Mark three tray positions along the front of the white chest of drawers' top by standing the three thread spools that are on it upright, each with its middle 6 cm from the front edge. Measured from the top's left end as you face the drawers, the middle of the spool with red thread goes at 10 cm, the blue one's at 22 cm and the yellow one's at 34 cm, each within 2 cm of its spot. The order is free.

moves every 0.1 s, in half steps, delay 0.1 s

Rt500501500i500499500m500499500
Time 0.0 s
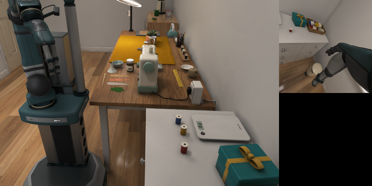C530 R432563406500600500553500415096t515488623i521606624m504606625e369541498

R516510497501498498500t500512501i500488501m500488500
R542526496501494498500t500511501i500487501
R567540491501492496500t500515501i500486501m500488500
R584548491502490494500t500512500i500488500m500488500
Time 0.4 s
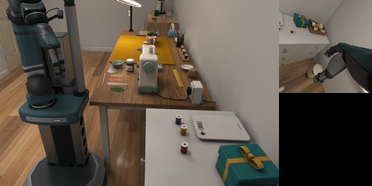C530 R438566405501600501556500417082t515498624i521594625m504596625e369540497

R595554492502490494500t500512500i500489500m500488500
R597558491504492495500t500504500i500499500m500499500
R597558491504492495500t501514499i500493499m500496499
R599556492503494493500t500505500i500496500m500498500
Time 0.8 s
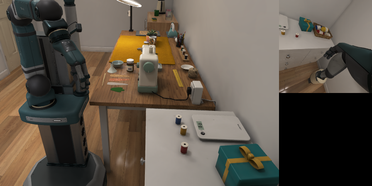C530 R457578402504600504561500421062t515509624i521585626m504587625e375539488

R598554494503494493500t501515499i500488499m500492499
R596554493503494493500t500501500i500498500m500498500
R597556491503496493500t500495500i500503500m500499500
R597556491505496493500
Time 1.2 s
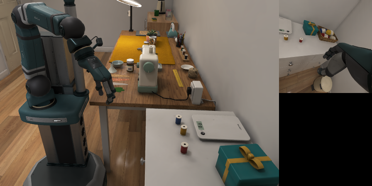C530 R477589401508599506564499423044t516520624i521576625m504582625e385540478

R599556492
R597556491504498495500
R597556491503498493500
R597556491503500493500
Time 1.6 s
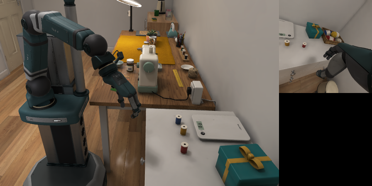C530 R497601399511599510566500425055t515512624i521581625m504582625e398543468

R597556491505500493500
R595556491504500495500
R595556491504500495500
R595556491505500493500
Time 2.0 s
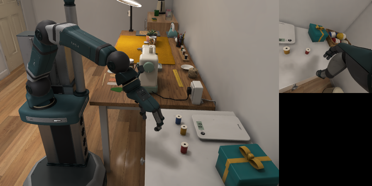C530 R518613397514598513566500425055t515512624i521581625m504582625e413551460

R596556489503502493500
R596556489505502493500
R584550491504502495500
R571542492502502494500
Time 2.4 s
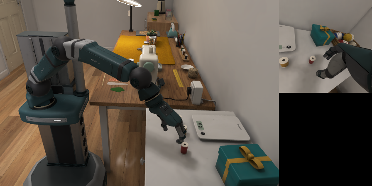C530 R539626395518597517565501424055t515512624i521581625m504582625e433569451

R546524496
R520510499
hold
R498498499500500500500
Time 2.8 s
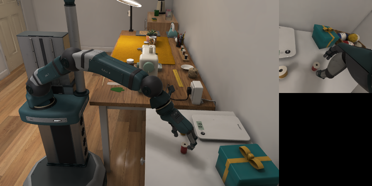C530 R546629394520597517565500424055t515512624i521581625m504582625e437575449

hold
hold
hold
hold
R502504501t500502500i500499500m500499500
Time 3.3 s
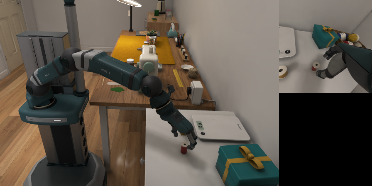C530 R545629394519597517565500424055t515512624i521581625m504582625e437575449

R509532503t500506500i500495500m500495500
R516562508500498500500
R518570509i500495500m500495500
R512556509499498497500t500504500i500495500m500495500
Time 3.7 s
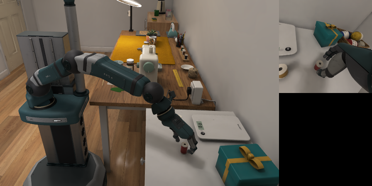C530 R548638395519597517566501425046t516517624i521577625m504578625e439577449

R504532506i500495500m500495500
R501512503t500503500i500495500m500495500
Rt499503500i500495500m500495500
Rt499504500i500495500m500496500
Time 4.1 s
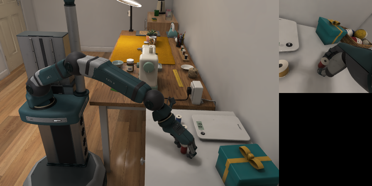C530 R549644396520596517566499425037t516520624i521572625m504572625e441579449

Ri500495500m500496500
Rt500504500i500495500m500496500
Rt500504500i500495500m500496500
Rt500504500i500495500m500496500
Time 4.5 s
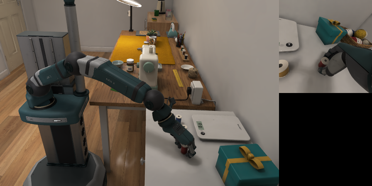C530 R549644396520596517566499425028t515524624i521566625m504567625e441579449

Rt500504500i500495500m500496500
Rt500499500i500500499m500496500
Ri500501499m500496500
Rm500495500
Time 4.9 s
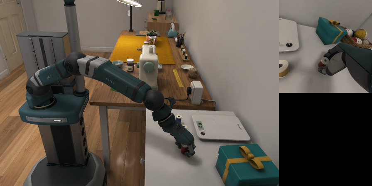C530 R549644396520596517566499425024t515524625i521564625m504563625e441579449

Rm500495500
R500492500i500501500m500498500
R500476500501500503500t501506499i500499500m500500499
R497472501t500507499
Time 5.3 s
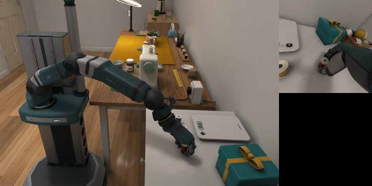C530 R549643396520597517566500425025t515523625i521565625m504560626e441579449

R498482499
R500494500i500498500m500498500
Rt500503499m500497499
Rt500504499i500497499
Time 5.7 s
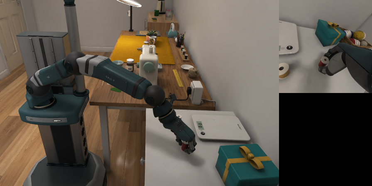C530 R549639396519597518566501425022t515526624i521565625m504562626e440579449

R494500511500498500500
R486502533500496500500
R477502557500494500500
R468500574500492500500
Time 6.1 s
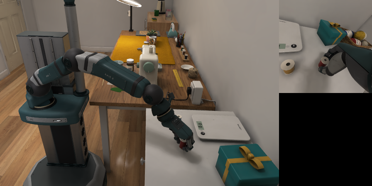C530 R547640400519597518568500426022t515526624i521564625m504561625e439576451

R466500581500490500500
R467498584500490500500
R467498584500490500500
R467500584500490500500t500505499
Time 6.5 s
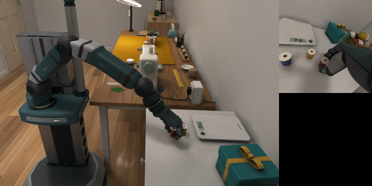C530 R540640417518597518572500431022t515526624i521564625m504561625e432564459

R466500586501488503500
R467500584501488503500
R469500584500488500500m500497499
R469502582500488500500
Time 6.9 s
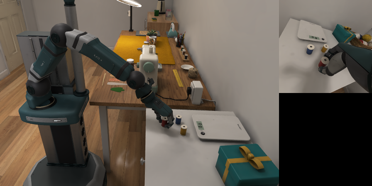C530 R532640434516597520578500437022t515526624i521564625m504561625e424555467

R474508569502490501500
R483520545502494501500
R492524522
R498514510
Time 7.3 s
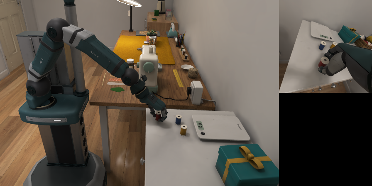C530 R528643446515597521581500442022t515526624i521564625m504561625e420551472

R500502504
hold
hold
Rt500503500i500499500m500499500
R500498500t500501500i500499500m500499500
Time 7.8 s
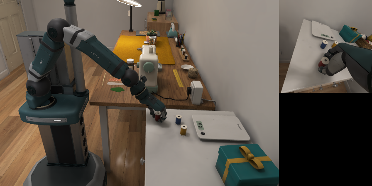C530 R527644447515597521581500442022t515526624i521564625m504560625e420552472

Rt500498500i500502500m500502500
Rt500496500i500504500m500504500
Rt500491500i500510500m500515500
Rt500486500i500515501m500520500
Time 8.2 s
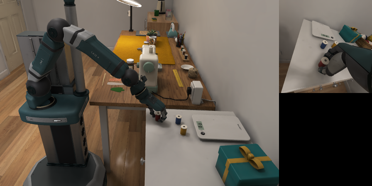C530 R528644447515597521581500442026t515524624i521566625m504562625e420551472

Rt500490500i500513500m500515500
R498486499m500509500
R497460497
R506438489
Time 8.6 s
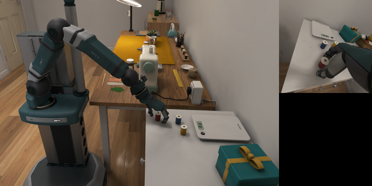C530 R527642447515597521581500442054t515512624i521581625m504581625e418551472

R527432480500502500500
R554446475
R577478471
R584502469
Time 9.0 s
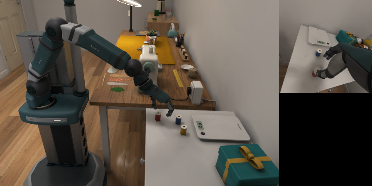C530 R533630443515597521581500441055t515512624i521581625m504582625e420552471

R574510474
R551506483
R524502492
hold
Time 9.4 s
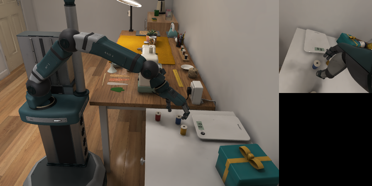C530 R548631438515597521581501441055t515512624i521581625m504582625e432562467

hold
hold
hold
R504526508t500506500i500495500m500495500
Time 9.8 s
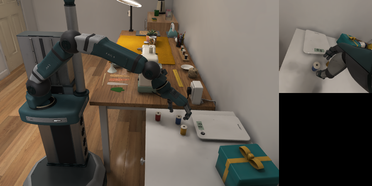C530 R549631438515597521581500441055t515512624i521581625m504582625e433562467

R508550514500498500500
R511562517500496500500i500495500m500495500
R508552514t500504500i500495500m500495500
R504532508t500504500m500495500
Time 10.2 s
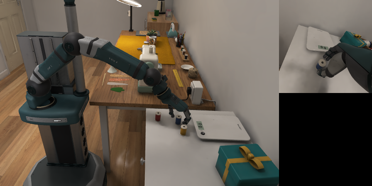C530 R551641441515597521582500442045t515517624i521576625m504577625e436564467

Rt500504500i500496500m500495500
Rt500504500i500496500m500494500
Rt500504500i500496500m500495500
Rt500504500i500496500m500494500
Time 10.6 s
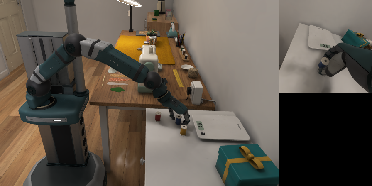C530 R551643441515597521582500443035t515521624i521571625m504570626e437566467

Rt500504500i500496501m500494500
Rt500505500i500496501m500494500
Rt500505500i500496500m500494500
Rt500505500i500493500m500494500
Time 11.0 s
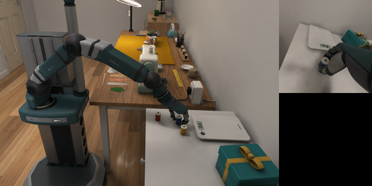C530 R551643441515597521582500443024t515526625i521566626m504563626e437566467

Rt500500499i500493500m500499500
Rt500504499i500498499m500498499
Rt501509498i499497498m500498498
Rt501508499i499499499
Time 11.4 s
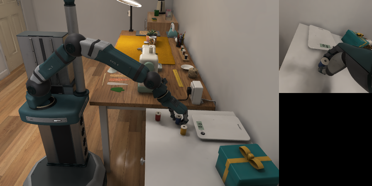C530 R551643441515597521582500443023t515525625i522564626m504562626e437566467

R498488499
R498474499i500497499
R498474499t500505499
hold
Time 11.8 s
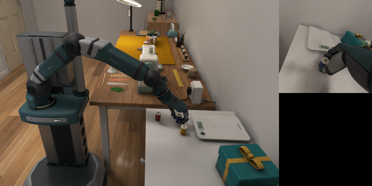C530 R551640441515597521582500442022t516527625i521565626m503562625e436565467

R500498500
hold
R498500499
R483500487500502500500
R465500472500506500500
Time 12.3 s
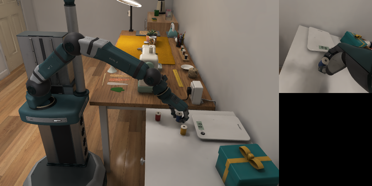C530 R550639441515597521582500442022t515527625i521565625m504562625e435564467

R450498458500510500500
R440498450500512500500
R438500443500512500500
R439500441499512502500
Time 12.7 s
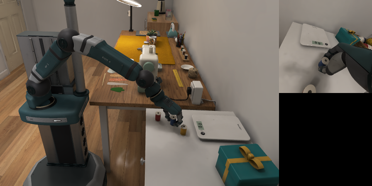C530 R540639432517597520577500437022t515527625i521565625m504562625e428558465

R444502439499512502500
R449504441500514500500
R464514454500510500500
R478524473
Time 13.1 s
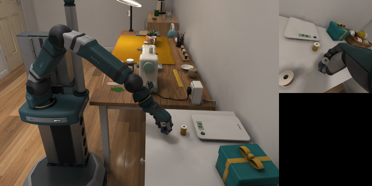C530 R530640421518597519572500431022t515527625i521565625m504562625e423556463

R490520488499502502500
hold
R498500499t499506498m501499500
hold
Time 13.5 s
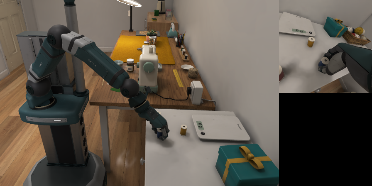C530 R527643417518597518570500429022t515527625i521565625m504562625e423556462

Rt499505499
Rt500502500i500499500m500499500
R500498500t501499501i500501500m499500500
Rt501497500i500503500m499503500
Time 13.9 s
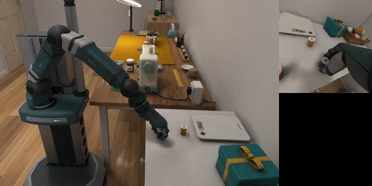C530 R527643417518597518570500429022t515526624i521565625m504562625e423556462

Rt501495500i500505500m499505500
Rt500487500i500514500m500515500
Rt500487500i500514500m501515500
Rm501514500
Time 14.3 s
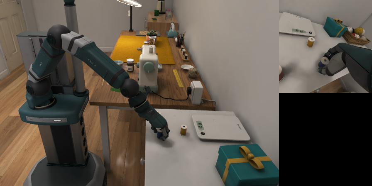C530 R527643417518597518570500429033t516521625i521571626m503568625e423556462

R500490500
R497462497t500499500
R501438496
R526432499
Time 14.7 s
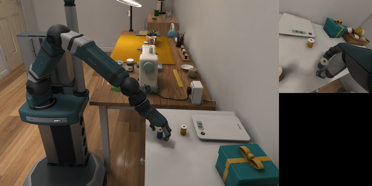C530 R527640417518597518570500429055t515511625i521581625m504581625e422555462

R558444504500496500500
R588476511500492500500
R597500515500492500500
R586510515501494498500
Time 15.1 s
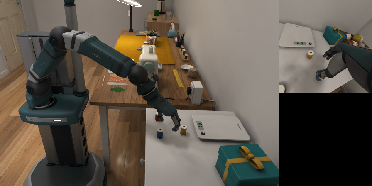C530 R540629418517597519573500432055t515512625i521581625m504582625e431562461

R563506513501494498500
R531502507
R510502502
R502500501
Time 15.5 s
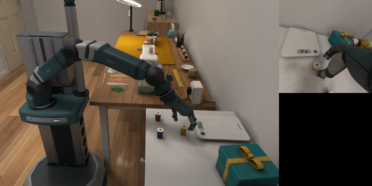C530 R551630420516597520575501434055t515512625i521581625m504582625e437569460

hold
hold
hold
R502526505t500503500i500498500m500497500
R509554510498498499500t500505500i500495500m500495500
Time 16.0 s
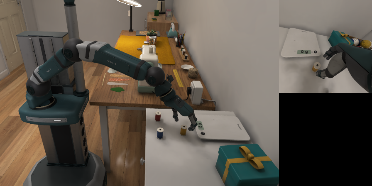C530 R551630420517597520575500434055t515512625i521581625m504582625e437569460

R510566512498496499500t500505500m500495500
R509554510t500505500i500495500m500495500
R504532506t500504500i500495500m500495500
Rt500504500i500495500m500495500
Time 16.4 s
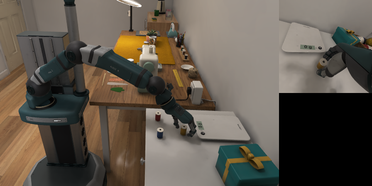C530 R553642423517597519576500435045t515516625i521577625m504576625e440572460

Rt500505500i500495500m500495500
Rt500505500i500495500m500495500
Rt500505500i500495500m500495500
Rt500505500i500495500m500495500
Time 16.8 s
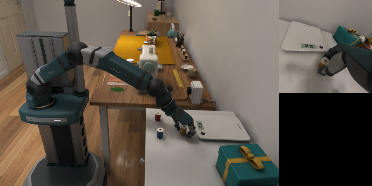C530 R553643423517597519576499435034t516522625i521571625m504570625e440572460

Rt499506500i500495500m500495500
Rt499506500i500495500m500495500
Rt500506500i500494500m500495500
Rt500501500i500499500m500494500
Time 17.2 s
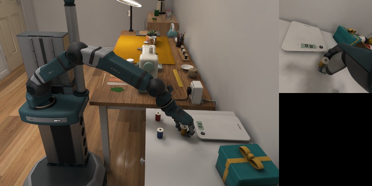C530 R553643423517597519576499435024t515527625i521566626m504565626e440572460

Rt501506498i500497499m500499499
Rt501510497i499495498m500499498
hold
R500494500t500510498i499493498m500497499
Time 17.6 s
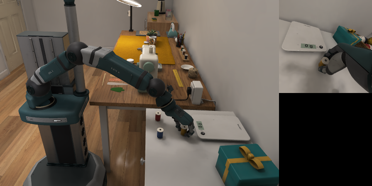C530 R553643423517597519576499435022t515528625i521565626m504564625e440572460

R500480500t500509498
R500472500502500501500
hold
R500494500500500500500
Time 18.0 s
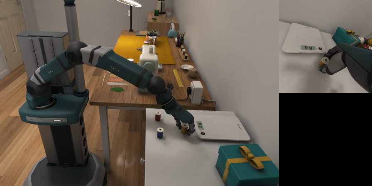C530 R553640423517597520576500435021t515528625i521565626m504563626e440572460

hold
hold
R482500480500504500500
R466500460500508500500
R453498442500512500500
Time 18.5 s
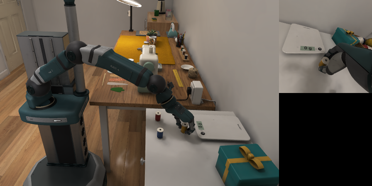C530 R552640421517597520576500434021t515528625i521565626m504563626e439571460

R446500437500512500500
R444500432500514500500
R442500432500514500500
R442500432499514502500
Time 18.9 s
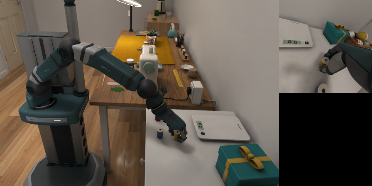C530 R542640409519596518569500428021t515528625i521565626m504563626e433567456

R443500430499514502500
R446500433500514500500
R450506439500512500500
R463516456499508502500
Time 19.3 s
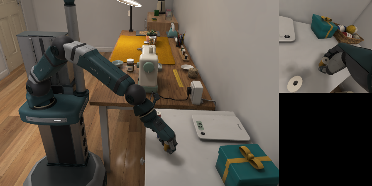C530 R531640394521596516562500421021t515528625i521565626m504563626e428564452

R479524475499504502500
R492518488500502500500
hold
hold
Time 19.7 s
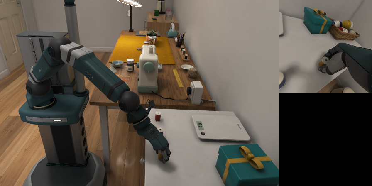C530 R526643388521597515558500419021t515528625i521565626m504563626e427564450

hold
Rt501507499i500495499
R500498500t500502500i500498500m500499500
Rt500499500i500501500m500501500
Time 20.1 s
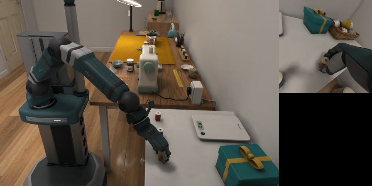C530 R526643388521597515558500419021t515528625i521565626m504563626e427564450

R500494500t500497500i500503500m500504500
R496474499t500495500i500505500m500506500
R494448498t501484499i500517499m500515499
R487426500t501475499i500526499m500522500
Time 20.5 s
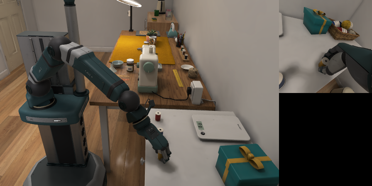C530 R525641388521597515558500419028t514525625i521567626m504567626e426564450

R479418505500502500500t501469499i500533499m500529501
R463424520t500475499i500526499m500524501
R446438537t500485498m500520499
R435454548
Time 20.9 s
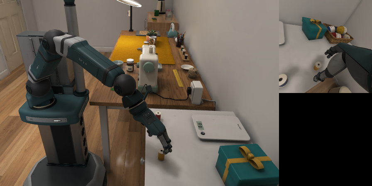C530 R521626389521597515558500418091t515494625i521602625m504596627e420557454

R433466550
R443476543
R455484535t500499500
R475492521
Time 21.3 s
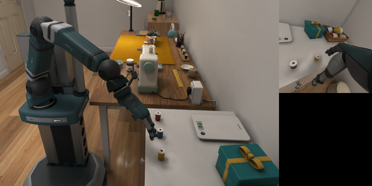C530 R508618399522596515557500418096t515488623i521604625m504606625e407547463

hold
hold
hold
hold
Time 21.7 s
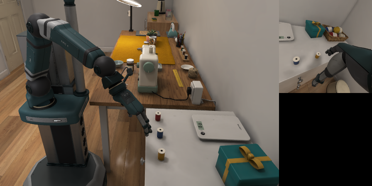C530 R504617402521597515558500418096t515488623i521604625m504607625e404546465

hold
hold
hold
hold
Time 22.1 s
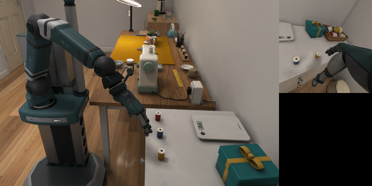C530 R505617402521597515558500418096t515488623i521604625m504607625e404546465

hold
hold
hold
hold
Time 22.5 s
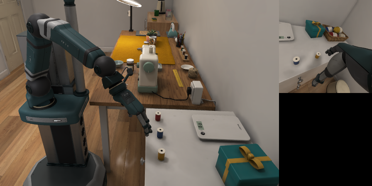C530 R505617402521597515558500418096t515488623i521604625m504607625e404546465

done
